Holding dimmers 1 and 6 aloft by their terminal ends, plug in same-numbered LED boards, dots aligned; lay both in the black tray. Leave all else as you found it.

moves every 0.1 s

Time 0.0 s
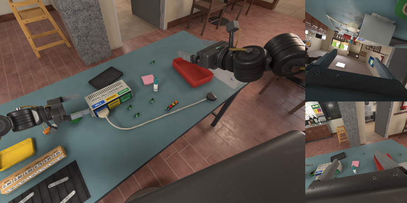C553 R533579371451528582585494552110e633565309 L418634347578527557439509579110e361606244

R500500500500500500460 L500500500500500500460
R497502500500498499460 L501497500499499498460
R493506499499496496460 L503492499498499495460
R488512499499493493460 L506487499496498490460
R482517499499490490460 L508482499494496486460
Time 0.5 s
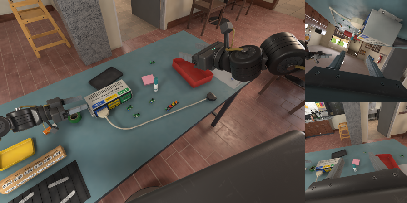C553 R529583371447532578580489559067e631566311 L420630347579521558439519577057e362607244

R479522498498488488460 L509479499493496484468
R478522498498487488470 L509477499493496483500
R478522498498487488500 L509477499493496483500
R479522498498487488500 L509478499493496483500
R479521497498488487500 L509478499493497482500
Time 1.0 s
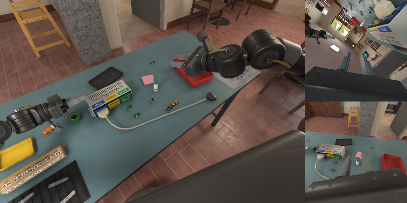C553 R518594370439548564560475576030e623572319 L425618347579505562444547568032e365613240

R479521498498488487500 L508478499493498482500
R479521498498487488500 L507479499493498483500
R480522498498487488500 L508479499493498483500
R480522497498488488500 L508479499493499482500
R480521498498488487500 L508480498493500482500
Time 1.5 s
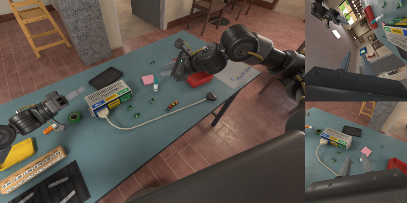C553 R508605369439562549538468587030e610576330 L428608346576491564459569559032e370620238

R480522498498487487500 L508480499494500482500
R480521498498487488500 L507480499494500482500
R480521497498487488500 L508480498494500482500
R481521497498488487500e468495518 L507480499494501482500
R481521498498488487500e468488518 L507481499494501482500
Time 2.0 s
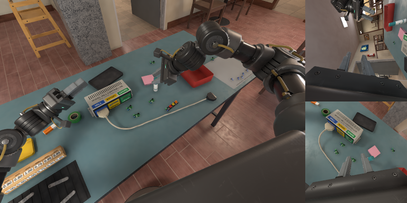C553 R496617368446578531505466594030e594576339 L433597345570472566487586549032e378627236

R481521498498487488500e468485516 L506481499494502483500
R481521498498487488500e466485515 L507481498494502482500
R482520498498488488500e464485514 L506481499495502482500
R482521498498488487500e462485513 L507481498495503482500
R482520498498487488500e461484511 L506481499495503482500
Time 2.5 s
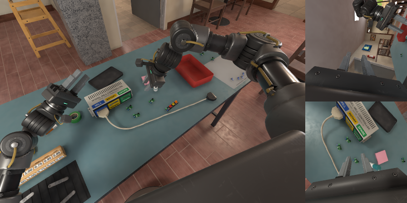C553 R487628367458589518479471593030e576569347 L436588345563459567515590541032e388633237

R481520499498487488500e459485509 L506482499495503482500
R482521499499487488500e456488507 L506483498495504482500
R482521498499487487500e454491504 L506482498496504482500
R482520498498488487500e450489502 L506482498496505483500
R482519499498488488500e450490499 L505484499496505483500
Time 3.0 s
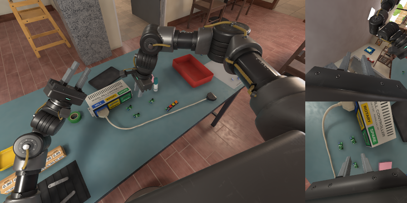C553 R477640366478597506450484585030e552562350 L439577344551446566549582529032e401638238

R482519499498487488500e447492496 L504484499495506482500
R483519499499487488500e447493492 L504486499495506483500
R483519499499488488500e443492488 L504489499494507484500
R485515500499490490500e450493486 L503490499494508484500
R490511500499493493500e464497488 L502492499494509485500
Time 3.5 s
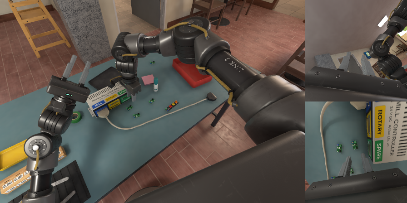C553 R468649366498600500431498573030e525558345 L441571344542438566575565513032e412642240

R495506500500496496500 L502494499494509486500
R498502500 L503495500493510486500
L503497500494509488500
L501497499496506491500
L500498499498503495500
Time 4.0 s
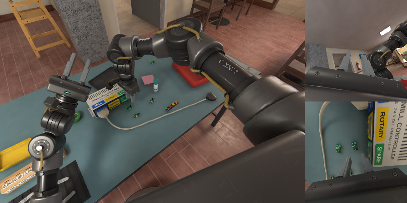C553 R467651366500600500430500571030e519559343 L442569343538436567587548496032e417643240

hold
hold
R502507498
R503515496500499500500
R502524499
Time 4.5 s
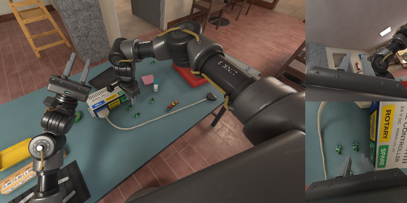C553 R468653365500600500429500571030e520560344 L442569343538436567588548495032e418643240

R500528503
R500525503
R500519501
R500514500
R500511500
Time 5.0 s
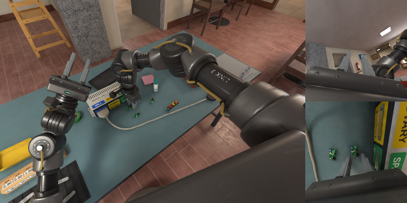C553 R468666366500600500429500570030e517568341 L442569343538436567588548495032e418643240

R500507500
hold
hold
R500501500500500500470
hold
hold
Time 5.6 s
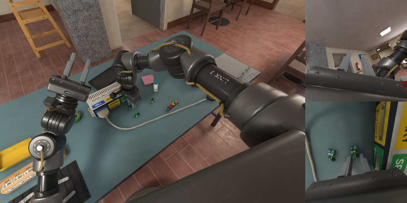C552 R468666366500600500429500570020e516569341 L442569343538436567588548495032e418643241

hold
hold
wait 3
R500491500
R500479500 L500500501500501499500
R500468501 L501500501498503497500
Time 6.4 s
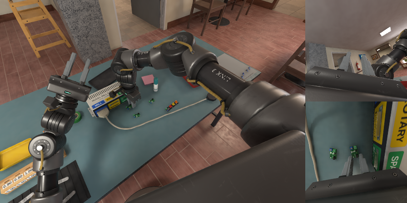C553 R468662366500600501429500570019e518566342 L442569343538436567588548495032e418643240

R500464500499500500500 L503501501497505495500
R500462497497501501500e507470505 L504502501495508492500
R500463495495503503500e512471505 L504503503494510489500
R501469491491506506500 L505503503493511488500
R500476488487509508500 L506503504493512488500
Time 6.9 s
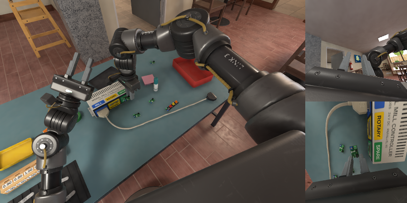C553 R468644364495600494432501573019e524553345 L444570345538436567592532478032e421643242

R501481487485510509500 L506503504493512488500
R500482487485510509500 L505502504493512488500
R500482486486510509500 L505503503492512487500
R500482486486510509500 L505503503493512487500
R501482487486510510500 L505503503493512488500
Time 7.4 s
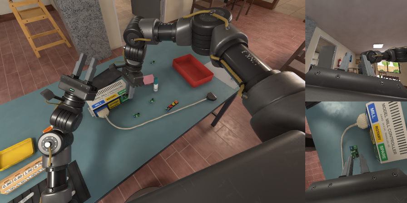C553 R468634357476593472446511583019e538554349 L446572347538436567589506455032e425643243

R500481488485510510500 L505502503493512488500
R500480488485510510500 L505503504493512487500e513499503
R499480487486510509500 L505503504493512487500
R500480487486510509500 L506503503493512488500
R500480488486509510500 L505502503493511488500
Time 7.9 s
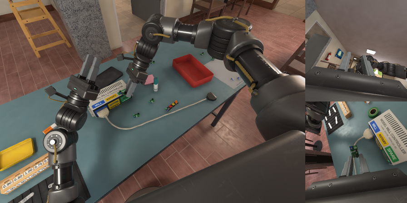C553 R468624351455578456459525588019e553560350 L449573348539436566575480437032e430643244

R500480489485509510500 L505503503492512488500
R500480489485510510500 L505503503492512488500
R500480489486510510500 L505503503493512488500
R500479489486510509500 L505503503493512487500
R500479489486510509500 L505502503493511487500
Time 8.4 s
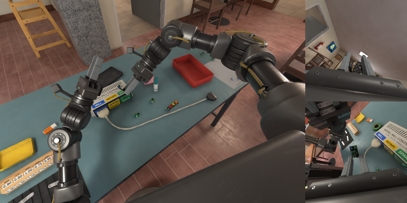C553 R468613345434556449469541586019e569571348 L452575350539436567553456427032e434642245

R500479489486510510500 L505502504493511488500e503499502
R501479490485510510500 L505503504493511489500e496500501
R500479491485510510500 L504503503494511489500e497500501
R498479490486510510500 L503502502495509491500
R495480490487509509500 L503501501496506493500
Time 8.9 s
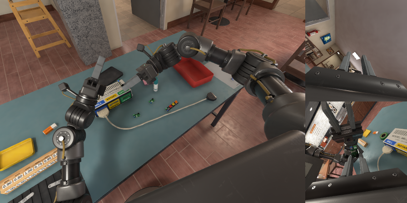C553 R468602340418530452475557578019e582584342 L454576352539436567528439426032e435642246

R486484490491506507500 L502501500498503496500
R476490491495503504500
R472494493
R476496496499501500500
R487498497
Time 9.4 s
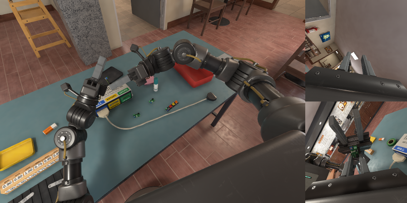C553 R458596336413520454476563574019e576590341 L455577352538436567524437426032e436642246

L501499500
hold
R500500500
hold
hold
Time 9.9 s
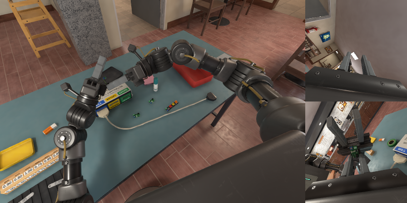C553 R456596335413520455476563574019e575590341 L455576352538436567524437426032e436642246

hold
hold
R496499500501500500500
R492498500
R492498500501500499500
R494499499
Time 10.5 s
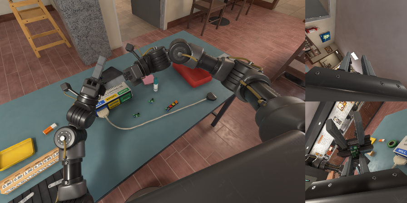C553 R454596336413521455477563574019e573590342 L455576352538436567524437426032e436642246

R497499499
hold
hold
L500500500500500500468
hold
hold
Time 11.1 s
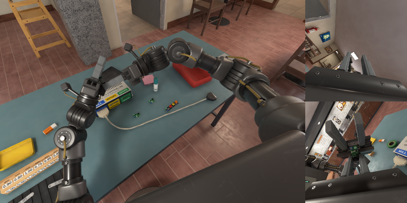C553 R453596335413522455477562575019e572589342 L455576352538436567524437426032e436642246

hold
hold
hold
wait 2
R500500500500500500510
R500500500500500500509
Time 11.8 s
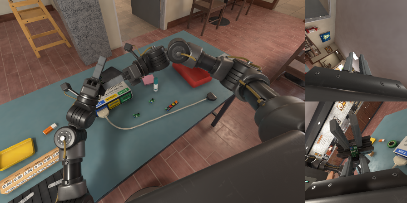C553 R453596335413522455477562575028e572589342 L455576352538436567524437426019e436642246

hold
hold
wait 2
R510501502
R523502505
R536504508501501500500
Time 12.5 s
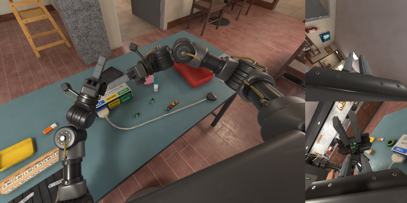C553 R460596337413522455477562575028e576589341 L455576352538436567524437426019e436642246

R544506510501502499500
R548509511502504497500
R551512510504507495500
R551515510506509494500
R553515510507510494500
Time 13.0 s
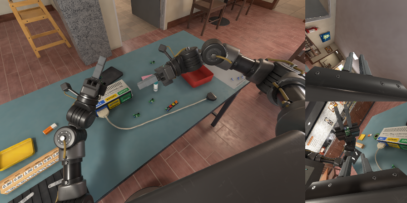C553 R485602342411531468491558581028e600586333 L455576352538436567524437426019e436642246

R554515511507510493500
R553516510506510493500
R553516511506511493500
R553515510507510493500
R555515511507510492500
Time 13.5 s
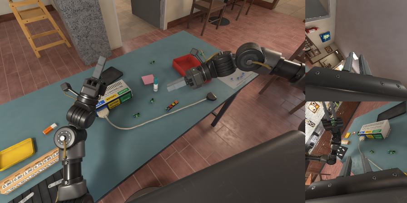C553 R514610348411545490514547587028e624576317 L455576352538436567524437426019e436642246

R554516511507510492500
R554516510506511493500
R554515510506511493500
R555515511507511493500
R555515511507510493500
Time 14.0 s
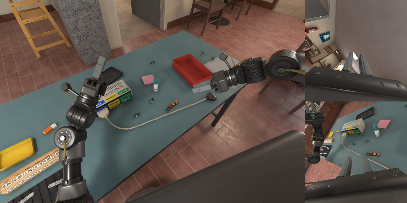C553 R543619354418556513537533587028e639562300 L455576352538436567524437426019e436642246

R555515511507511493500
R555515511506511493500
R555515511506511493500
R556515511507511493500
R555514510507511493500e505483483
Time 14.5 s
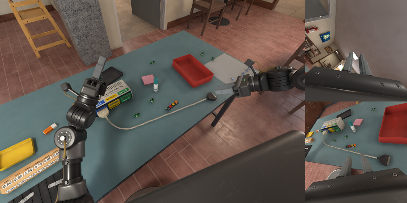C553 R569626359429563533555519582028e644547288 L455576352538436567524437426019e436642246

R555514511507511492500
R555514511507510492500
R553514509506510493500
R542510507505508495500
R529507505504506496500
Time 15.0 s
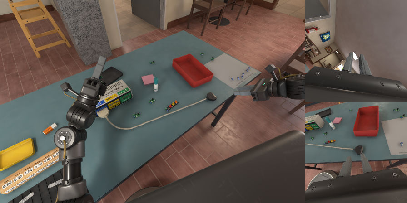C553 R598633364445566552570502571028e645542283 L455576352538436567524437426019e436642246

R515504503
hold
hold
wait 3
B500500497
B500500490
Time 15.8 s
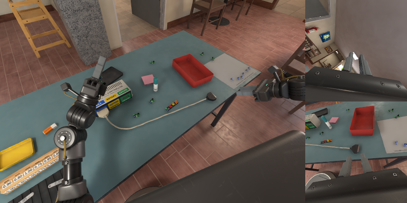C553 R600634365447566554571500570028e645542283 L455576352538436567524437426019e436642246

B500500482
B500500475
R501499499 B500500469
L501500500 B500500462
R501500499 B500500456
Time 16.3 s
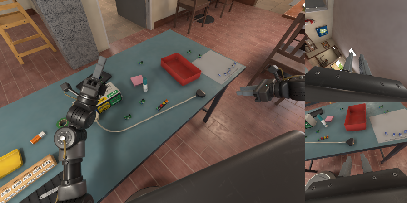C553 R601633364447566554571500570028e645541283 L455576352538436567524437426019e436642246

R501500499500501500500 L501499500500501500500 B500500450
L501499499 B500500445
B500500439
B500500434
L500500500 B500500430
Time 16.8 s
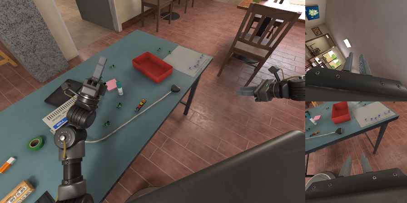C553 R601633364448566554572500570028e645541283 L455576352539436566523437426019e436642246

B500500427
R501500500 B500500423
B500500421
R500500499 B500500418
B500500416
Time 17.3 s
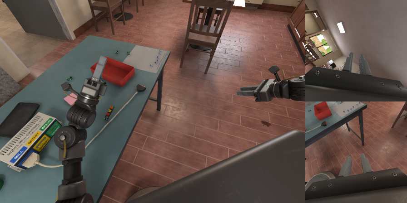C553 R601634364448566554572500570028e645541283 L455576352539436566523437426019e436642246

B500500416
B500500416
L500500500 B500500415
B500500416
B500500417
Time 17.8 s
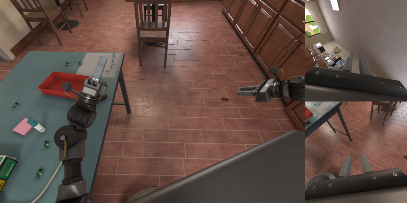C553 R601634364448566554572500570028e645541283 L455576352539436566523437426019e436642247

B500500420
B500500422
B500500425
B500500429
B500500434
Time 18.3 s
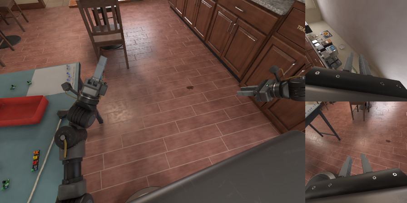C553 R601634364448566554572500570028e645541283 L455576352539436566523437426019e436642247

L499500499 B500500438
R499499500 B500500444
B500500449
B500500455
R499500501 L499500500 B500500461
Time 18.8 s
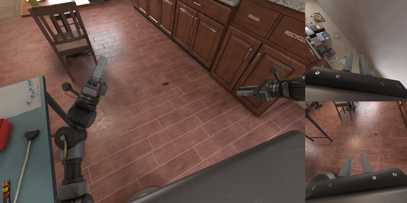C553 R601633364448566554572500570028e645541283 L455576352539436566523437426019e436642247

B500500468
L498500500 B500500475
B500500481
B500500488
R498500500 L499500499
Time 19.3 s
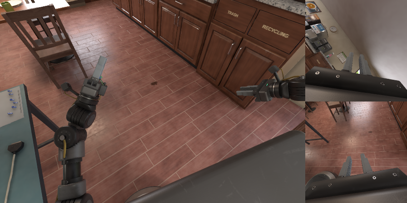C553 R601634365448566554572500570028e645541283 L455576352539436566523437426019e435642247

B502500503
L499500500 B504500511
B508500520
R499500501 B511500528
R498500502500499500500 L498501501500499500500 B514500535
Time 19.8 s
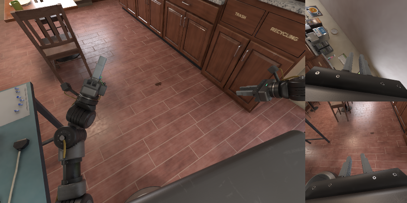C552 R600634365448566554572500570028e645542283 L455576352539436566523437426019e435642247

B517501541
B520501548
L498500500 B523501554
R499500501 B525501559
B527502565
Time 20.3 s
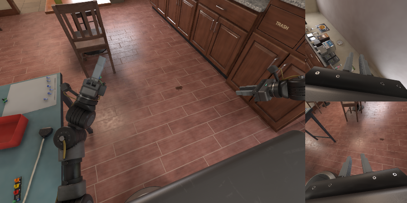C553 R600634365447565554571500570028e645542283 L454576352538436567524437426019e435642246

R499499500 B530502571
B531502572
B533502576
R499500500 L499500499 B534503580
B534503581
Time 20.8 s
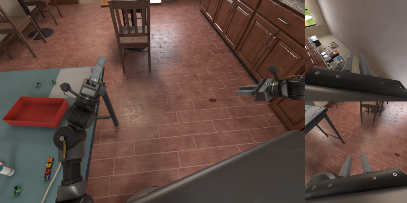C553 R600634365447565554571500570028e645542283 L454576352538436567524437426019e435642246

R498499500 B535503583
B536503582
B535503583
B535503582
B534503580
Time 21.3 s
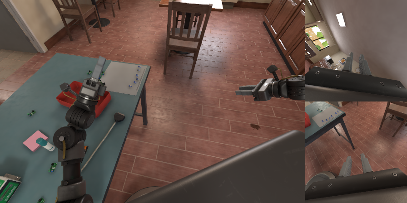C553 R600634365447566554571500570028e642542289 L454577352538436567524437426019e434642245

B533503577
B532503576
B531502571
R500499499 B529502567
B527502563
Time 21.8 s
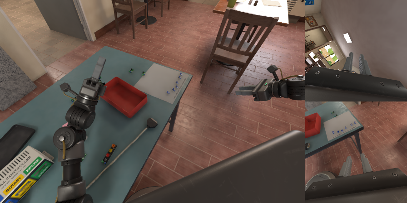C553 R600634365447566554571500570028e645542283 L454577352538436567524437426019e435642246

L500499499 B524502558
B521502550
R501499498 B519501545
L501499499 B516501538
B514501532
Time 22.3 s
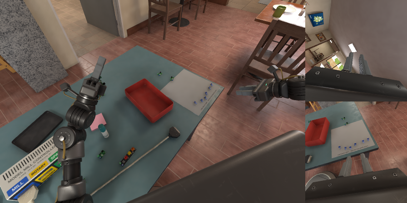C553 R600633365447566554571500570028e645542283 L454576352538436567524437426019e436642246

B510501525
R501500499 B507501517
R502500498 L502499499 B503501510
hold
hold
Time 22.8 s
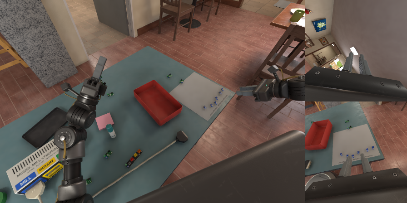C553 R601634365447566554571500570028e645542283 L455576352538436567524437426019e436642246

hold
hold
hold
hold
hold
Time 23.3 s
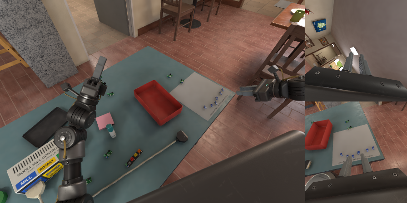C553 R601634365447566554571500570028e645542283 L455576352538436567524437426019e436642246

R494506498500501500500 B500500500
R487514496500503500500
R478524493500505500500
R473530492500506500500
R470533491500507500500
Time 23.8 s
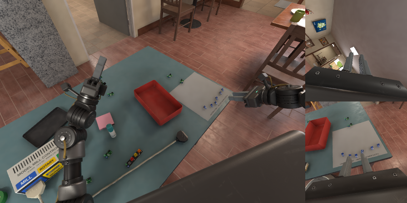C553 R592643362450565557575500566028e644548287 L455576352538436567524437426019e436642246

R472532491500507500500
R478525492500506500500
R485517494500504500500
R492508497
R497503499
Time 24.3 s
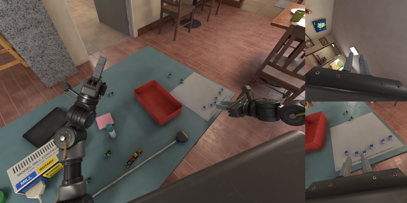C553 R583654359456565561581500559028e643558292 L455576352538436567524437426019e436642246

hold
hold
hold
R497505505500500500494
R493510509
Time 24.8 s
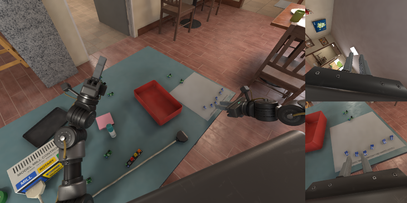C552 R582655360456565561581500559028e642560292 L455576352538436567524437426019e436642247

R491514513500501500500
R491514514
R492512512
R493509508
R494508507
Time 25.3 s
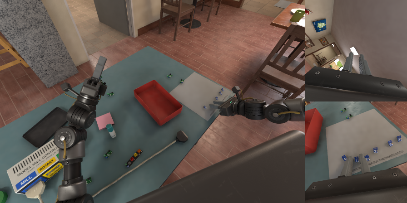C553 R577662366456565562581500558022e639568296 L455576352538436567524437426019e436642246

R495507506
R497504504
hold
hold
hold
R500500500500500500478
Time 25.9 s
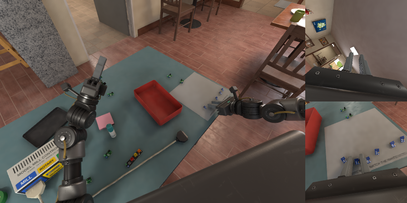C553 R576663368456565562581500558022e638570298 L455576352538436567524437426019e436642246

R500500500
hold
hold
hold
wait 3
R502490497
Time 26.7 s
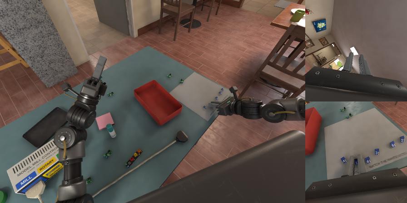C553 R576664368456565562581500558011e638570298 L455576352538436567524437426019e436642246

R501479494499500500500
R489473492494501503500
R474472492488502506500
R465475492485503507500
R461477492483503507500
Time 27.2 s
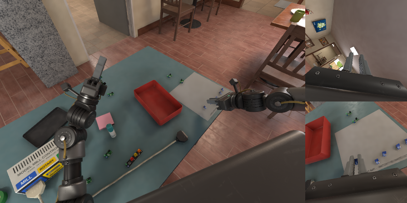C553 R568651364453570554583513555011e640563296 L455576352538436567524437426019e436642246

R459478492483502508500
R459478492483502508500
R459478492483503508500
R459478492482503508500
R458478492482503508500
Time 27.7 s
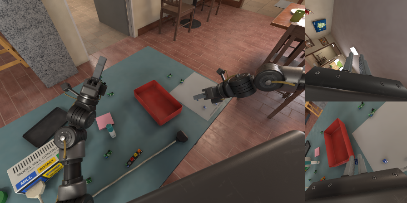C553 R547640360445576534581541542011e635567304 L455576352538436567524437426019e436642246

R458478492483503508500e481507526
R459477492483502508500
R459476492483502508500
R459477491483503508500
R458477491483503508500
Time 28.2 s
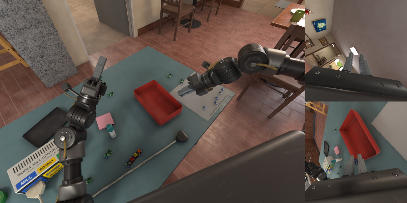C553 R527629356436575515576560524011e625571318 L455576352538436567524437426019e436642246

R459477492483503508500
R459476492483503508500
R459476493483503508500
R459476493483502508500
R459476493484503508500
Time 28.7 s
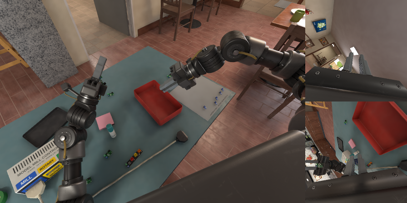C553 R504616352425566494566575496011e612574329 L455576352538436567524437426019e436642246

R459475492484503508500
R459475492483503508500
R459475493483503509500
R459475493483503509500
R459476493484503508500
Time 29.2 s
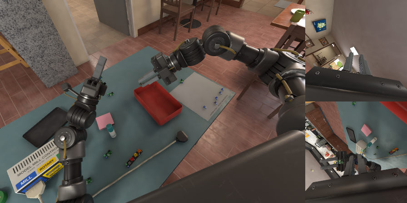C553 R484604348416552482555579471011e597579337 L455576352538436567524437426019e436642246

R460477493484503508500e472508511
R461479492485503507500
R465487490490502505500
R471496489495501503500
R477501490
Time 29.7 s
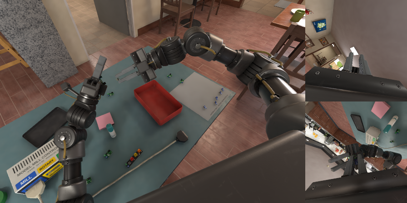C553 R464594344410537475544575451011e583583341 L455576352538436567524437426019e436642246

R483503491
R491502494
R497501498
hold
hold
hold
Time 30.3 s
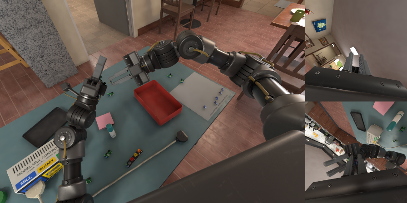C553 R458595341410536475544575450011e579585342 L455576352538436567524437426019e436642246

hold
hold
R499499500500500499500
R497498501500499498500
R496498501
R496498500500499499500
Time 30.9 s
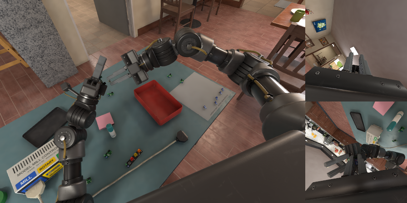C553 R457594341411537474546574451011e577584343 L455576352538436567524437426019e436642246

R496499499500499499500
R496500498
R496501498
R496501497500501501500
R495502497499502502500
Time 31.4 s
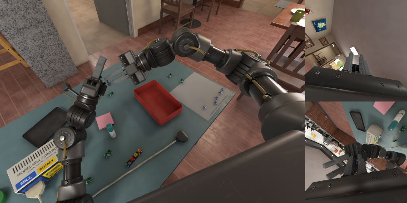C553 R455595340411537474545574450011e575584343 L454576352539436567524437426019e436642246

R495502496499503503500
R494502495499503503500
R493502495499502503500
R493502494499501503500
R492503494499501502500
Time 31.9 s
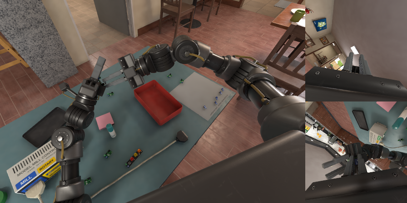C553 R453595339408532478539575447011e576588342 L454577352540437567525437426019e434642246

R492503494
R492502494499500501500
R492502493
R493503493500500501500
R493502494500500501500
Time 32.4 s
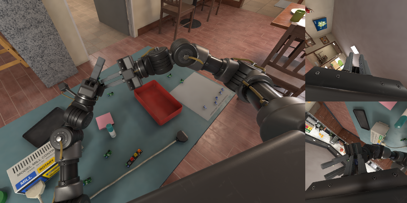C553 R452596339407531480537576446011e575590341 L453577352541438567525437426019e433642246

hold
R497501496500498499500
R500500498500497498500
R503499500501496497500
R504499501501496497500
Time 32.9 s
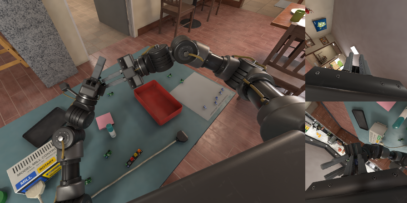C553 R453595339409533477541575448011e575588342 L454576352539437567524437426019e435642246

R504499502501497497500
R504498502501498497500
R503499502
R502499501
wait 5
L499500499500500500513
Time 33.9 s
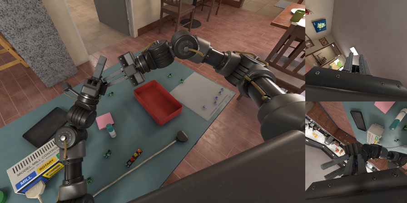C553 R454595340410536475544574450011e575585343 L455576352538436567524437426019e436642246

R500500500
hold
hold
L500500500
hold
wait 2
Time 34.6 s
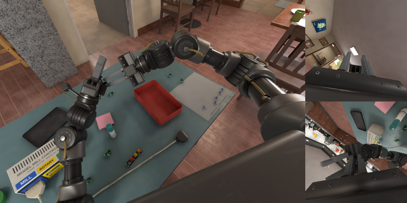C553 R454595340410536475544574450011e575585343 L455576352538436567524437426032e436642246

R510503502
R521506505
R534507512500499500500
R539509519502498498500
R531512523506495495500
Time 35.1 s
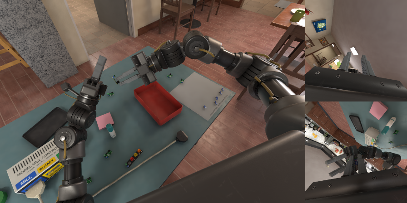C553 R466598345411537474545574451011e585584340 L455576352538436567524437426032e436642246

R516515524511493492500
R506517523514491490500
R502516521514491489500
R503515520514491489500
R503516521514492489500
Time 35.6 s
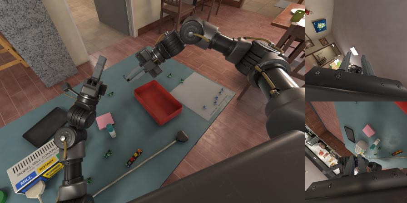C553 R472606356423557472563574476011e580573345 L455576352538436567524437426032e436642246

R503516522514492489500
R503515522514491489500
R503515521514491490500
R503515521514491490500
R503515522515491490500
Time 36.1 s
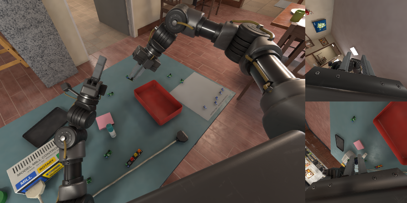C553 R473614368439576478577563505011e567562349 L455576352538436567524437426032e436642246

R503514523515491489500
R503515522514492489500
R503514522514492490500
R504514522514492490500
R504514523514491490500
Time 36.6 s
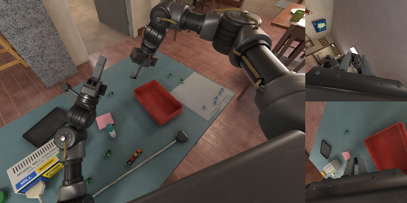C553 R475622380458590491584543532011e554555350 L455576352538436567524437426032e436642246

R503514523514491490500
R503514523514491490500
R503513523515492490500
R503512524515492490500
R503513523514491490500
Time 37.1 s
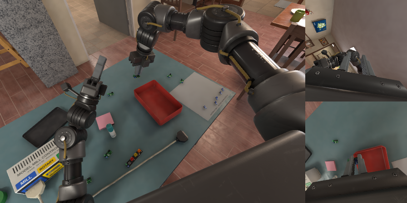C553 R477629392475596509583516554011e542552350 L455576352538436567524437426032e436642246

R503512522513492490500
R502510518511494492500
R501506512508496495500
R501503505504497497500
hold
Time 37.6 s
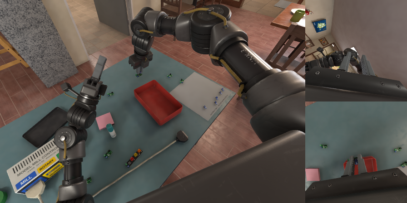C553 R478634400485596523577497563011e535552348 L455576352538436567524437426032e436642246

hold
hold
Le494499499
Le486500498
Le481501498
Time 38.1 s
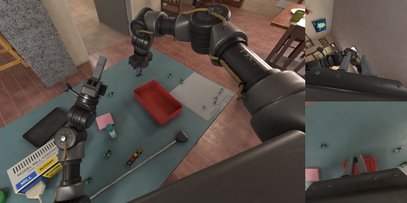C553 R478634400485596523577497563011e535552348 L455576352538436567524437426032e433642246

hold
hold
hold
hold
B500500507
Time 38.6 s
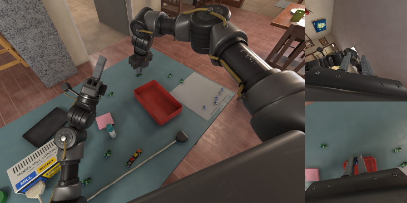C553 R478634400485596523577497563011e535552348 L455576352538436567524437426032e430642246

B500500518
R499500500 B500500531
R497500500 L498500499 B500500544
B500500554
L498500499 B500500562
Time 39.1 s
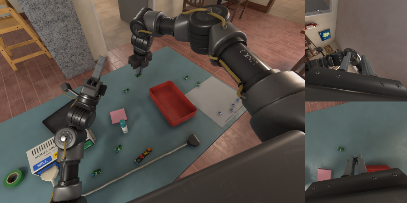C553 R478634400485596523577497564011e538552347 L454576352538436567524437426032e431642247

R499499499 B500500569
L499500499 B500500574
B500500576
B500500577
B500500574
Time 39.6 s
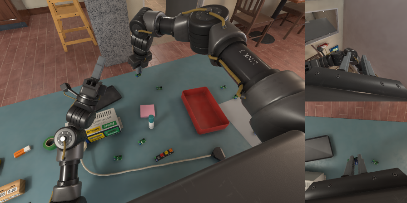C553 R478634400485596523577497563011e538552347 L454576352538436567524437426032e431642247

R500500500 B500500571
B500500563
B500500555
L501499500 B500500544
R502499500 B500500533
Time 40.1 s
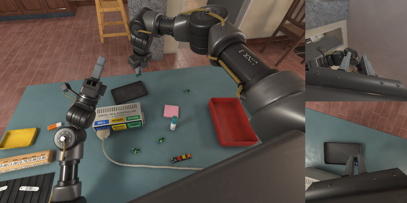C553 R477634400486596523577496563011e534552348 L454576352538436567524437426032e431642245

R503499500 B500500520
L502500501
R502500500 L503500501
hold
hold
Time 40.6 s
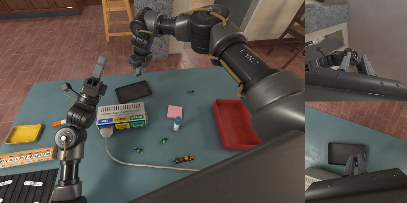C553 R478634400485596523577497563011e535552348 L455576352538436567524437426032e430642246

R500500500
hold
hold
R501502500
R502511501
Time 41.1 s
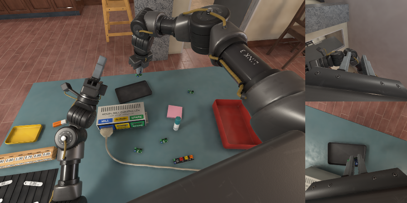C553 R478634400485596523577497564011e535552348 L455576352538436567524437426032e431642246

R504523502
R505536502
R504542503
R502538501
R500528500
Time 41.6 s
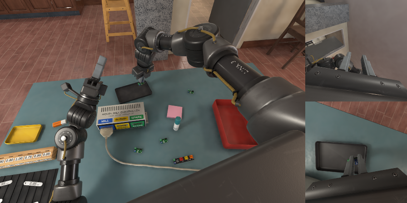C553 R480653401485596523577497564011e533563347 L455576352538436567524437426032e431642245

R500514500
hold
R500500500
hold
R500501500
R500506499500501500500
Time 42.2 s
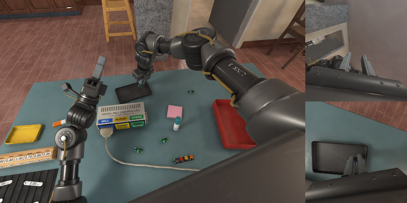C553 R480655401485596523577497563011e533566347 L455576352538436567524437426032e431642246

R500512498500502500500
R500515498
R500515499
R500511500
R500507500
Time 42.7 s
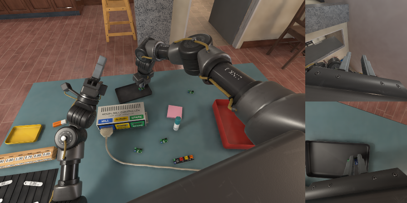C553 R480662401486596523578497562011e531571346 L455576352538436567524437426032e431642246

hold
hold
hold
R500502500500500500510
R500502500500500500508
hold
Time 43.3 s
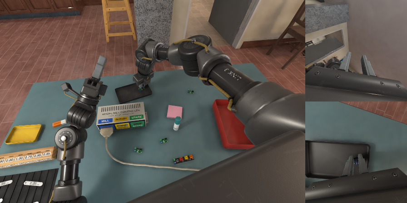C552 R480662401486596523578497562015e531571346 L455576352538436567524437426032e431642246

hold
hold
hold
hold
R500490500500500500511
R501479499
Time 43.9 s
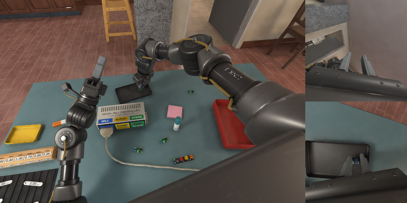C553 R480660401486596523578497562030e531571346 L455576352538436567524437426032e431642245

R503469494500498499500
R505466486499495498500
R509468474498490496500
R513473464497486494500
R516478458497484492500
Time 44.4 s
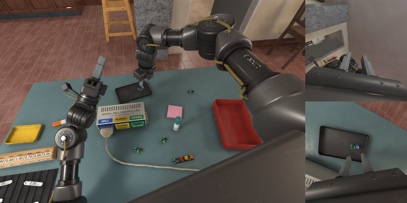C553 R484645389489597519567493574030e542558349 L455576352538436567524437426032e431642246

R517481457497484492500
R517485456496483492500
R517489457496483492500e509482500
R517493457496483492500e504477499
R517496457496484492500e503481499
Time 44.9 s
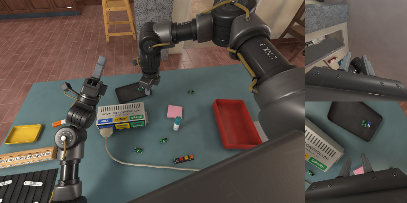C553 R493638367498599513541489591030e550547350 L455576352538436567524437426032e431642246

R517499456496484491500e500485499
R517502456496483491500e493484498
R517506457496483492500e492488498
R516508457497484492500
R516511457497484492500
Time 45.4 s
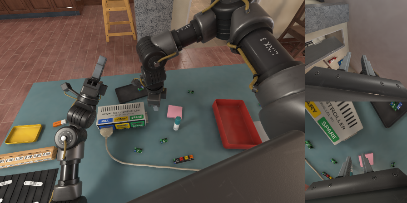C553 R502640344509599509511490599030e547542349 L455576352538436567524437426032e431642246

R515513458496483492500
R515517459496483492500e473501496
R514520458497484492500e467503495
R513521459497484492500e467512495
R512522462497485493500
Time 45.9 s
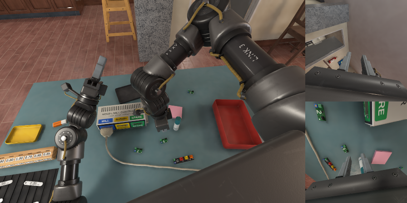C553 R508649325520598507483496598030e534545348 L455576352538436567524437426032e431642246

R509517471497488494500
R507513479498492496500
R503506489499496498500
hold
hold
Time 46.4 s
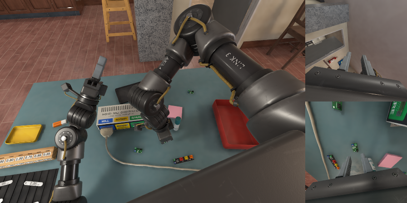C553 R511655315525597508470500595030e526552346 L455577352538436567524437426032e431642245

hold
hold
R502509501
R505518501500499500500
R506520501
R505517502
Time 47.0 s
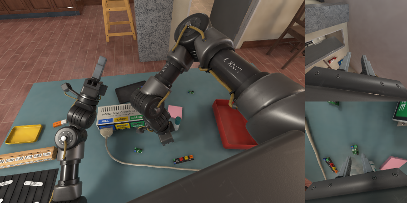C553 R513662316525597508470500595030e527557346 L455577352538436567524437426032e431642245

R503515502
R503513501
R502507500
R501502500
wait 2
R500501500500500500470
hold
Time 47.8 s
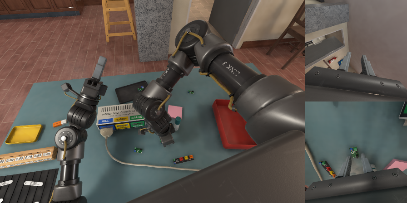C553 R514666316524597508469500595030e529562347 L455577352538436567524437426032e431642246

hold
hold
hold
hold
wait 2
R500491499
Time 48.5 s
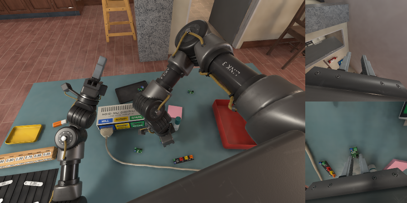C553 R514666316524597508469500595019e528562347 L455577352538436567524437426032e431642246

R499480499
R497469499
R496465499
R494463500498501501500
R492464502496502504500e516465501
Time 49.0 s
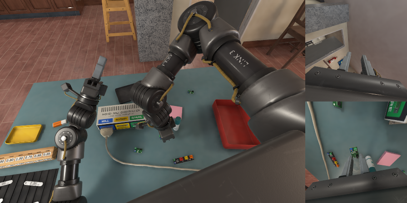C552 R512651316524597507470500595019e529549347 L455576352538436567524437426032e431642246

R487469506493504508500e529470503
R483476507489505511500
R480479509487506513500
R480481509487506514500
R480480509488506514500
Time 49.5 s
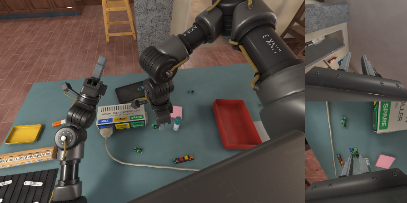C553 R503637319504599488477513597019e549538349 L455576352538436567524437426032e431642246

R479480510488506513500
R479479510488506513500
R480480509487505514500
R480479509488506514500
R480479510488506514500
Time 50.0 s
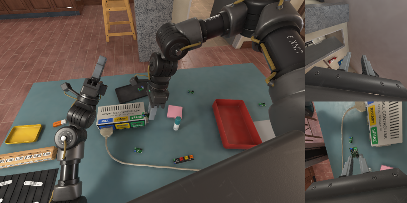C553 R493626325479592467482529594019e566540349 L455576352538436567524437426032e431642246

R480478510488506513500
R480478510487506513500
R480478510487506514500
R480478510488506514500
R480477511488506514500e512512499
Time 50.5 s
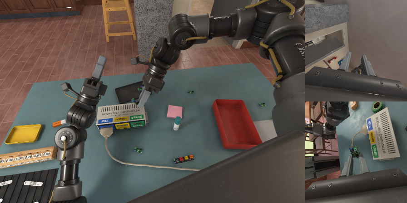C553 R483615330456576453483544588019e575546348 L455576352538436567524437426032e431642246

R480477511488506513500
R481477510488506513500
R480477511487506514500
R479477511488506514500
R477478510489505512500
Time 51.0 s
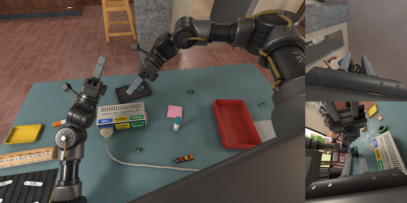C553 R473603336435552445479558579019e578555348 L455576352538436567524437426032e431642246

R472483504492504508500
R469489498496502505500
R471494495499501502500
R478496496
R488498497
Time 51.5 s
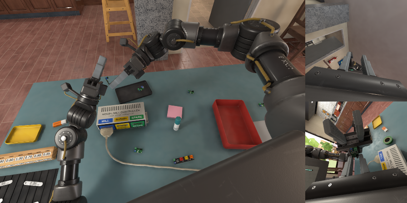C553 R458596336428539443476563574019e570560349 L455576352538436567524437426032e431642246

hold
hold
hold
hold
R496498500
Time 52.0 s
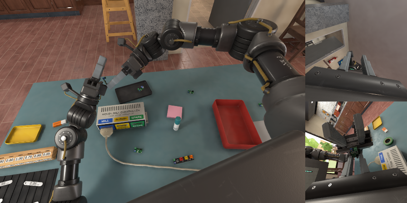C553 R457596336427539444476563574019e569560349 L455576352538436567524437426032e431642246

R493497500
R492497500
R494499499
hold
R499500500
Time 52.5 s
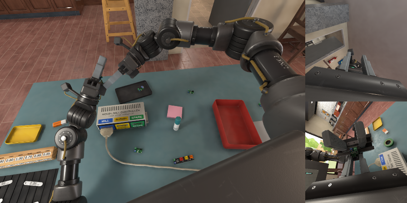C553 R454595336427539443476563574019e566559350 L455576352538436567524437426032e431642246

hold
hold
L500500500500500500468
hold
hold
hold
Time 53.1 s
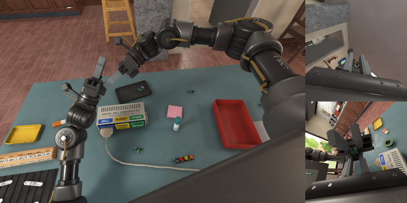C553 R454595336427539443476563574019e566559350 L455576352538436567524437426019e431642246

hold
hold
hold
hold
R500500500500500500510
R500500500500500500509
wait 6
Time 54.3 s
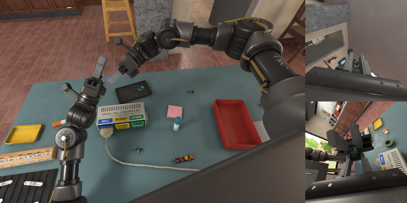C553 R454595336427539444476563574028e566559350 L455576352538436567524437426019e431642246

R511501502
R523502505
R535504508
R543506509501502499500
R547509510503505498500
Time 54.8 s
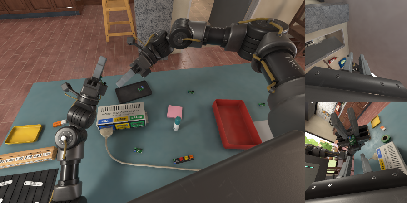C553 R464597338427539444477563574028e578559348 L455576352538436567524437426019e431642246

R550512509505507497500
R551514508507509497500e551493482
R552516509508510496500
R552516509508511496500
R552516509508511496500
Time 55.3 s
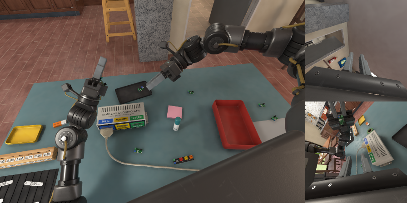C553 R494605344421550463495554584028e604558337 L455577352538436567524437426019e431642245

R552516509507510496500
R552516509507510496500
R552516509508511496500
R552516509508511496500
R552516509508511496500
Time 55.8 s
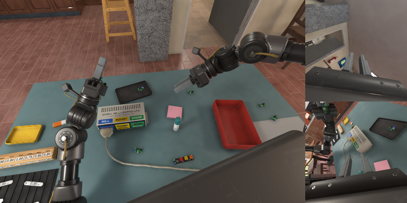C553 R519613348420558485513542590028e626558318 L455577352538436567524437426019e431642245

R553515509508511495500
R553515509507511495500
R553515509507511496500
R553516509508511496500
R554516509508511496500
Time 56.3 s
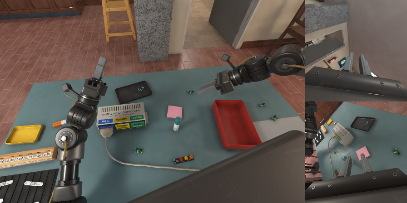C553 R547621353424565509534528590028e640557298 L455577352538436567524437426019e431642245

R553515509508511496500e515500465
R554515510508511496500e512501466
R554514510508511496500e511500468
R554514509508511496500
R553515508508511496500
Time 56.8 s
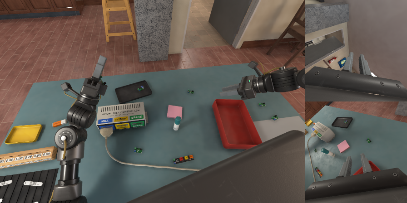C553 R578629358434567535555510583028e646555280 L455576352538436567524437426019e431642246

R551514508507511496500
R541511506506509497500
R528507505504506498500
R514504503502503499500
R505501501
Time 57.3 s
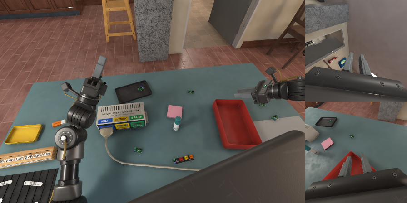C553 R597634361443565549566501575028e648554274 L455576352538436567524437426019e431642246

hold
hold
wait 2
R499500500
R498499500
hold
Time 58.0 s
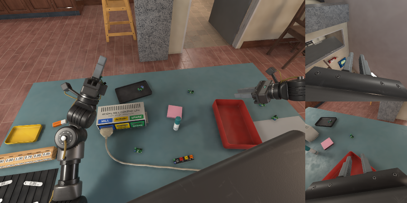C553 R597634361443565549566500575028e648554274 L455576352538436567524437426019e431642246

hold
R500500500
hold
B500500497
B500500488
B500500475
R502500499 B500500461
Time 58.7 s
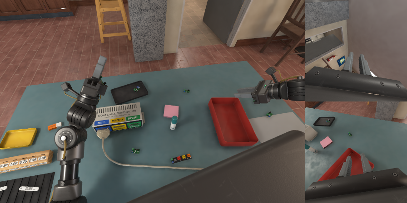C553 R597634361443566549566500575028e648554274 L455576352538436567524437426019e431642245

L502499500 B500500449
R502500498 B500500440
B500500433
L500500499 B500500428
B500500425
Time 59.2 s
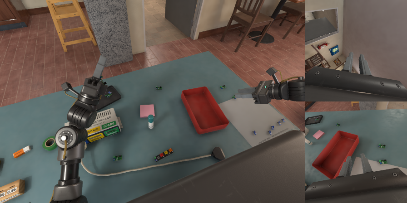C553 R597634361443566549566500575028e648554273 L455576352538436567524437426019e431642246

B500500424
L501500500 B500500427
L500500500 B500500431
B500500438
B500500448
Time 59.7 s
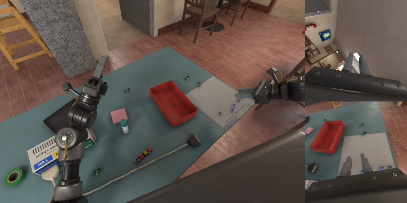C553 R597634361443565549566501575028e647554276 L455576352538436567524437426019e430642244

B500500457
L498500500 B500500469
R499500501 B500500483
R498500502 L497500499
hold
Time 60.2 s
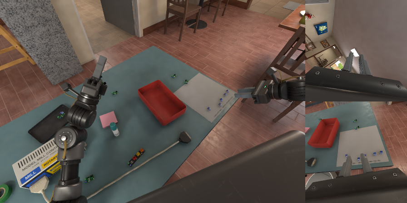C553 R597634361443565549566501575028e648554274 L455576352538436567524437426019e431642246

hold
R500499499
hold
hold
hold
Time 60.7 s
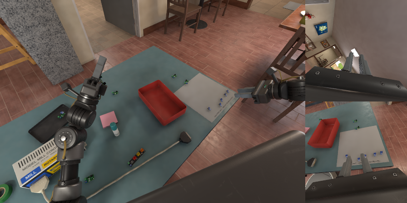C553 R597634361443565550566500575028e648554274 L455576352538436567524437426019e430642246

R499510500
R500522500
R500535500
R500542500
R499537499
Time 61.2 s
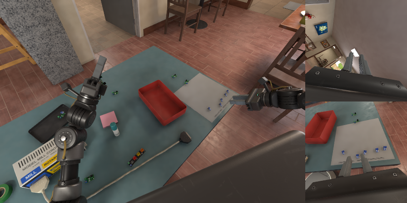C553 R597647361443565549566501576028e646556282 L455576352538436567524437426019e430642246

R499526499
R500512499
hold
hold
R500500500
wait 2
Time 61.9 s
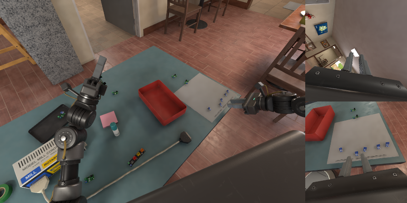C553 R597654361443565549566500575028e644558287 L455576352538436567524437426019e431642246

hold
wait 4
R496505503500500499494
R491510507
R488514510500500500500
R487514511
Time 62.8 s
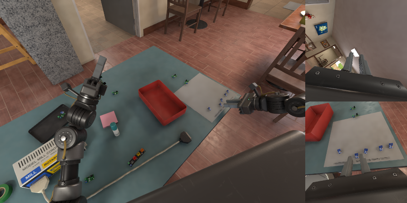C553 R593658364443566549566500575022e642560292 L455576352538436567524437426019e431642246

R489512509
R491510507
R493508506
R494506505
R496504503
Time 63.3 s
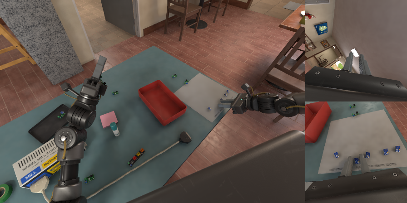C553 R589663368443566550566500575022e639563299 L455576352538436567524437426019e431642246

hold
hold
hold
R500500500500500500478
hold
hold
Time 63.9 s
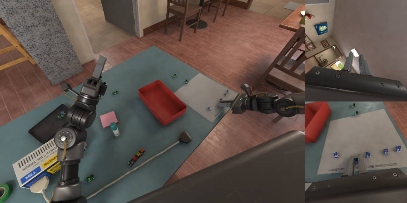C553 R589663368443566550566500575012e638564300 L455576352538436567524437426019e431642246

hold
hold
hold
R501489498
R501478495499500500500
R488472492494502502500
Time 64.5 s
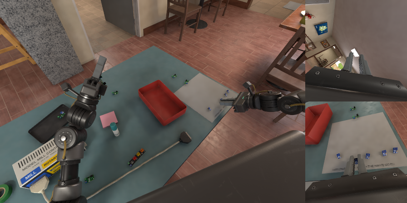C553 R589658367443566549566501575011e640562296 L455576352538436567524437426019e431642245

R472472491488503504500
R461474492484504506500
R456478492482504506500
R455479492482504506500
R454478492482504506500
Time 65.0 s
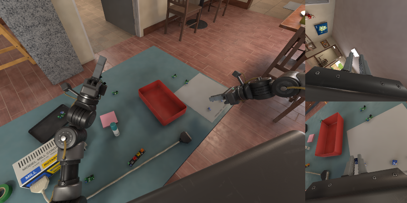C553 R568645362439572533570529565011e641559296 L455576352538436567524437426019e431642245

R455478492482505506500
R454478491482505506500
R454478491482504506500
R454478492482504506500
R455477492482505506500
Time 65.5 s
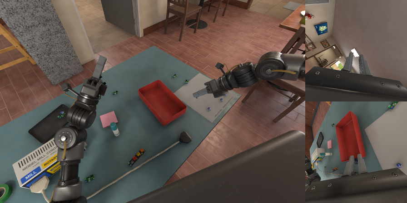C553 R544633358433573515571555545011e634558307 L455576352538436567524437426019e431642246

R455477492482505506500
R454477491482504506500
R454477492482504506500e478497527
R455477492483505506500e478494526
R454476492483505506500e477496524
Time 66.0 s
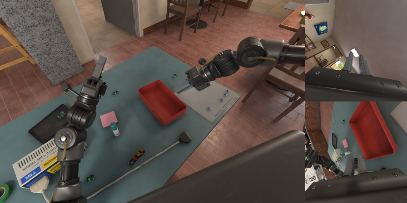C553 R522623354427568499567571521011e624557321 L455576352538436567524437426019e431642245

R454476492482505506500e476500522
R454476492482505507500e476501522
R455477492482505507500
R455476492482504506500
R455476492482505506500
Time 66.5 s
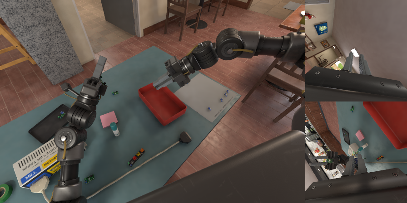C553 R496609350419556484558580487011e610557332 L455576352538436567524437426019e431642246

R454475493483505506500
R454475493483505507500
R455475493483505507500e471505517
R455477493483505506500
R457479492484504505500
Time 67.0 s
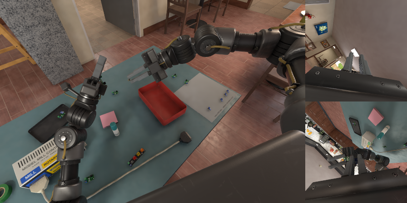C553 R472596346412541476547577457011e595560341 L455576352538436567524437426019e431642246

R463487490489503504500
R469496489494502503500
R476502489
R482503491
R490502494
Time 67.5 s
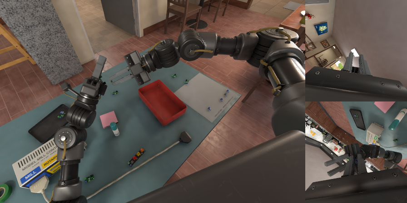C553 R458595341410536475543575450011e584564345 L455576352538436567524437426019e431642246

hold
hold
hold
hold
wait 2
R498497501500499499500
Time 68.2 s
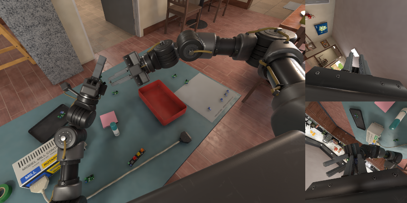C553 R458595341410536475543575450011e583564346 L455576352538436567524437426019e431642246

R496495501
R495496500
R495499498
R496500498
R496501497
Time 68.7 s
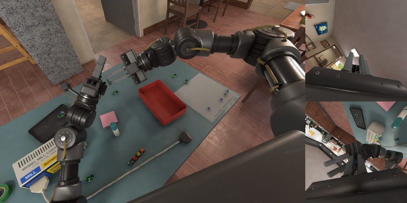C553 R456593341410536474545575450011e581563346 L455576352538436567524437426019e431642246

R496502497500502502500
R494502496499503504500
R494502495499503504500
R493502495499502503500
R493502495499501502500
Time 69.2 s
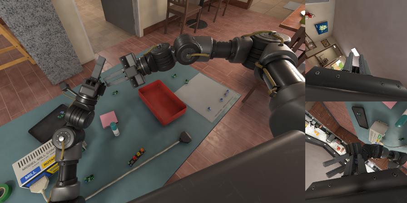C553 R454594340408532478539576448011e581567346 L454576352539437567524437426019e429642245

R492502494499501502500
R492502494
R492502494500500501500
R492502493500500501500
R492503493e494503501
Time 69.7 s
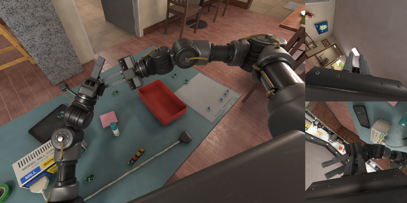C553 R452595339406530480535576446011e580569346 L453576352540437567524437426019e428642245

R493502494499500501500e494502501
R495502495500499500500e495501501
R498501496500498499500e495496502
R500500498501497498500e497493502
R502499500501496497500
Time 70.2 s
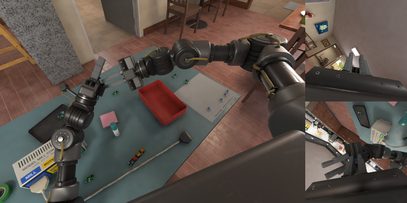C553 R452595339407530480536576446011e580568346 L454577352540437567524437426019e429642245

R504498501501496496500
R505498502501497497500
R504498503501498498500
R503499502
R502499501500500499500
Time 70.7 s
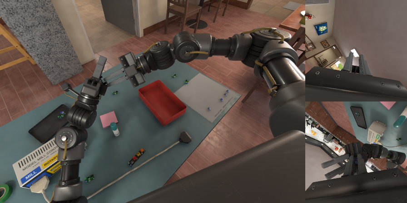C553 R454595340409534475542575449011e580565346 L455576352537436567524437426019e431642246

hold
hold
hold
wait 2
R500500500 L499500499500500501513
hold
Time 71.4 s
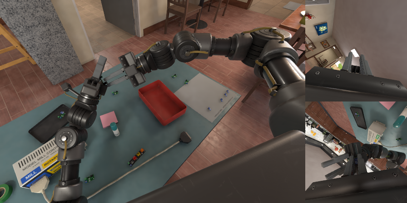C553 R455595340410535476543575449011e580565346 L455576352537436567524437426030e431642246

hold
L500500500
hold
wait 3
R509502502
R520505505
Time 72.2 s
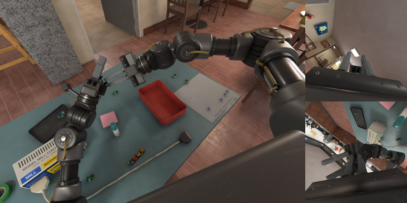C553 R456595340410535476543575449011e582565346 L455576352538436567524437426032e431642246

R533507511501499500500
R539508517502498499500
R531512521506496495500
R515515521510494491500
R504517520512492489500
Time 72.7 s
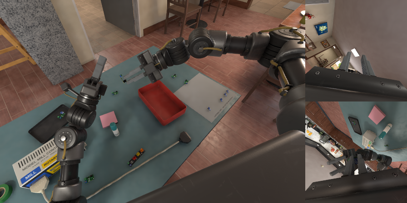C553 R470599348412540475548576456011e590562343 L454576352538436567525437426032e430642246

R500517519513492489500
R500516518513492489500
R500515518514492489500e474477508
R500515518514492489500e473476507
R500516518514492488500
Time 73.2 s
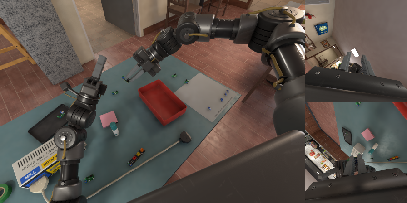C553 R471608359428564475568571485011e578551348 L455576352538436567524437426032e430642246

R500515519513493488500
R501516519513493489500
R501515519513492489500
R501515519514492489500
R500514519514492489500
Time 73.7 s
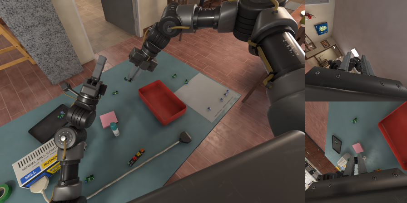C553 R471616368444581482581558509011e563543349 L455576352538436567524437426032e430642246

R500515519513492489500
R501514520513492489500
R501514520514493489500
R501514520514493489500
R500514520514492489500
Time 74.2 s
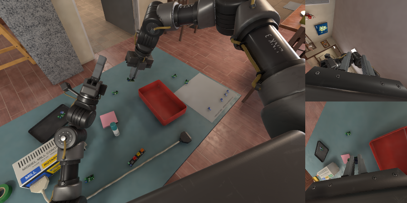C553 R472624378463593497587536532011e547538349 L455576352538436567524437426032e431642246

R501514521513492489500
R501513521513492489500
R500513520513492490500
R500512519513493490500
R500509515511494492500
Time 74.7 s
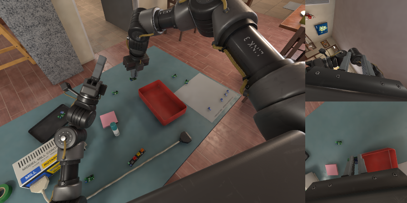C553 R472631390482597517585507552011e532538346 L455576352538436567524437426032e431642246

R500506510507496494500e489507498
R500503505504498497500
hold
R501500500
hold
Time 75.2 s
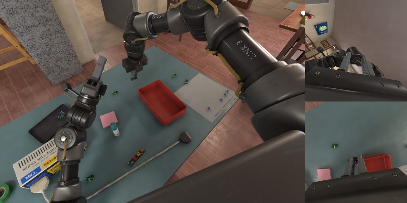C553 R472633393487596523583498556011e529541346 L455576352538436567524437426032e431642246

hold
hold
hold
R501501500
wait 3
B500500503
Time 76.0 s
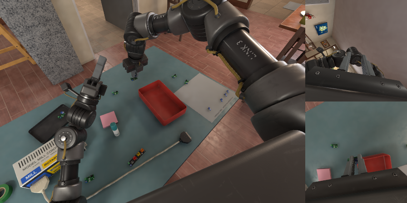C553 R472634393486596523583498556011e529541346 L455576352538436567524437426032e431642246

B500500511
B500500523
R498499499 L498500499 B500500536
R497499499 B500500547
B500500556
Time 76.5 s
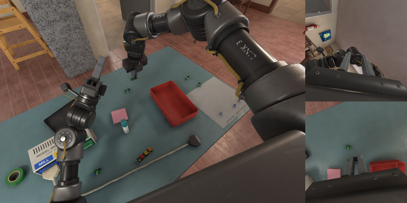C553 R472634393486596523583499556011e529541346 L454576352538436567524437426032e430642245

R499500500 L499500499 B500500564
R499500500 B500500570
R499500499 L499500499 B500500575
B500500577
B500500577
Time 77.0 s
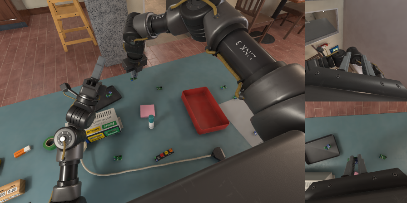C553 R472634393487596523583498556011e533541345 L454576352538436567524437426032e431642247

B500500575
B500500571
B500500566
B500500558
B500500549
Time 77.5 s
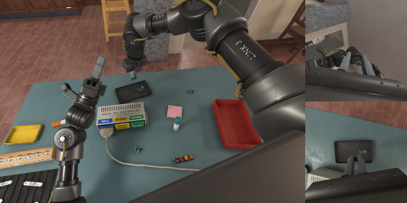C553 R472634393487596523583498556011e531541345 L454576352538436567524437426032e431642247

B500500538
R502500500 L502499501 B500500526
B500500514
R503500501 L503500501
hold
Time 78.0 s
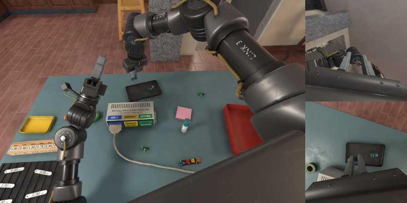C553 R472634393487596523583498556011e529541346 L455576352538436567524437426032e431642246

L501500500
hold
hold
R498511501
R498523502500501500500
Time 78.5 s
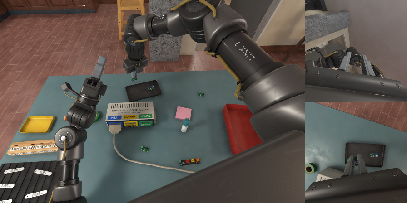C552 R472635393486596523583498556011e529542346 L455576352538436567524437426032e431642246

R497537503
R497542503500501500500
R498538501e493534498 L500500500
R499527500e497527499
R500514499e500514499
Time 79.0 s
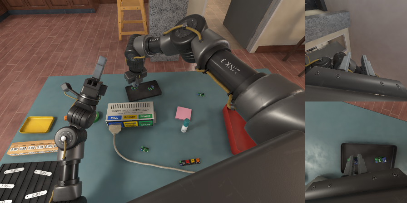C553 R471654394487597523584498554011e524557345 L455576352538436567524437426032e431642245

R500505499e500505500
Re500500500
hold
R500501500
R499507499500499500500
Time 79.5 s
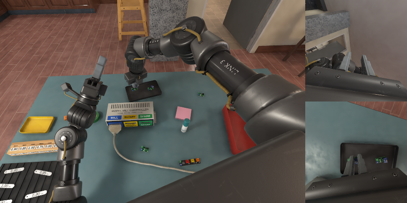C553 R471655394487597523584498554011e524559345 L455576352538436567524437426032e431642246

R498512498
R498515498500499500500
R500514499
R501511500
R500507500
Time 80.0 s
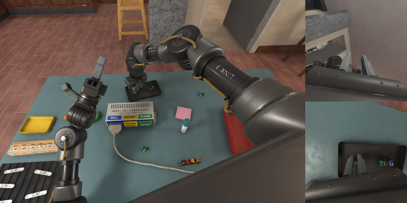C553 R471662393487597523583498555011e523564344 L455576352538436567524437426032e431642245

hold
hold
hold
R500502500500500500510
R500502500500500500508
hold
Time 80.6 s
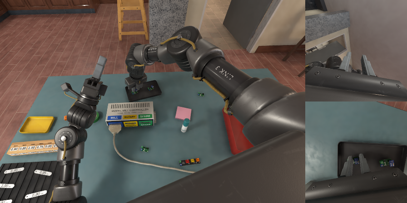C553 R471663393487596523583498555021e522565344 L455576352538436567524437426032e431642246

hold
hold
hold
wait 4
R500499500
hold
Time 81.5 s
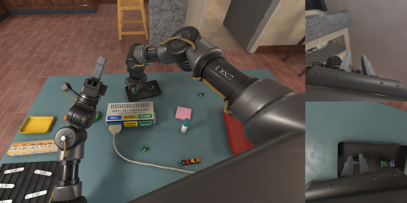C553 R471663394487596523583498555019e522565344 L455576352538436567524437426032e431642245

hold
hold
R500491500
R500481499
R500471500
R501466499
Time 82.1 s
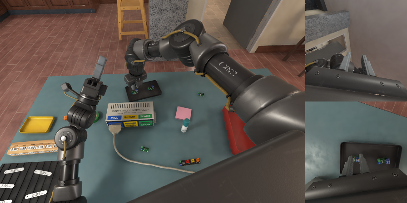C553 R471658393487596523583498555019e524559345 L455576352538436567524437426032e431642245

R502459496
R504455493
R504452492
R504454492e512463499
R503464494
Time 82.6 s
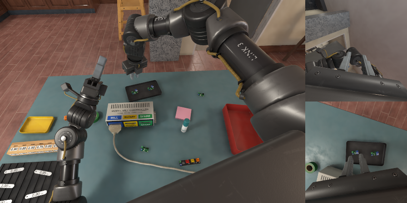C553 R472633390486596523583498555019e531541347 L455576352538436567524437426032e430642246

R503476496
R501489498
hold
R500500500
hold
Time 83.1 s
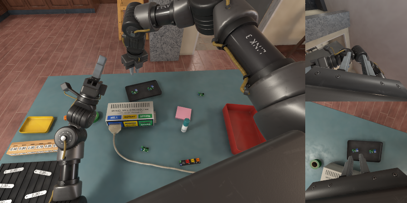C553 R473626389487596523583498555019e533536346 L455576352538436567524437426032e431642246

hold
hold
hold
hold
hold
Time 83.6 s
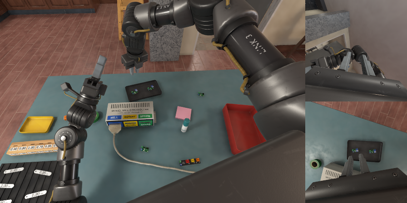C553 R473626389487596523583498555019e533536346 L455576352538436567524437426032e431642246

hold
hold
hold
hold
hold
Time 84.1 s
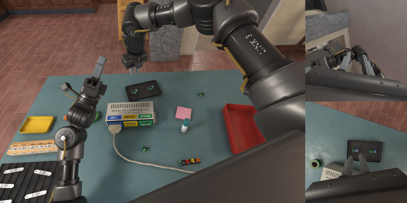C553 R473626389487596523583498555019e533536346 L455576352538436567524437426032e431642246

done
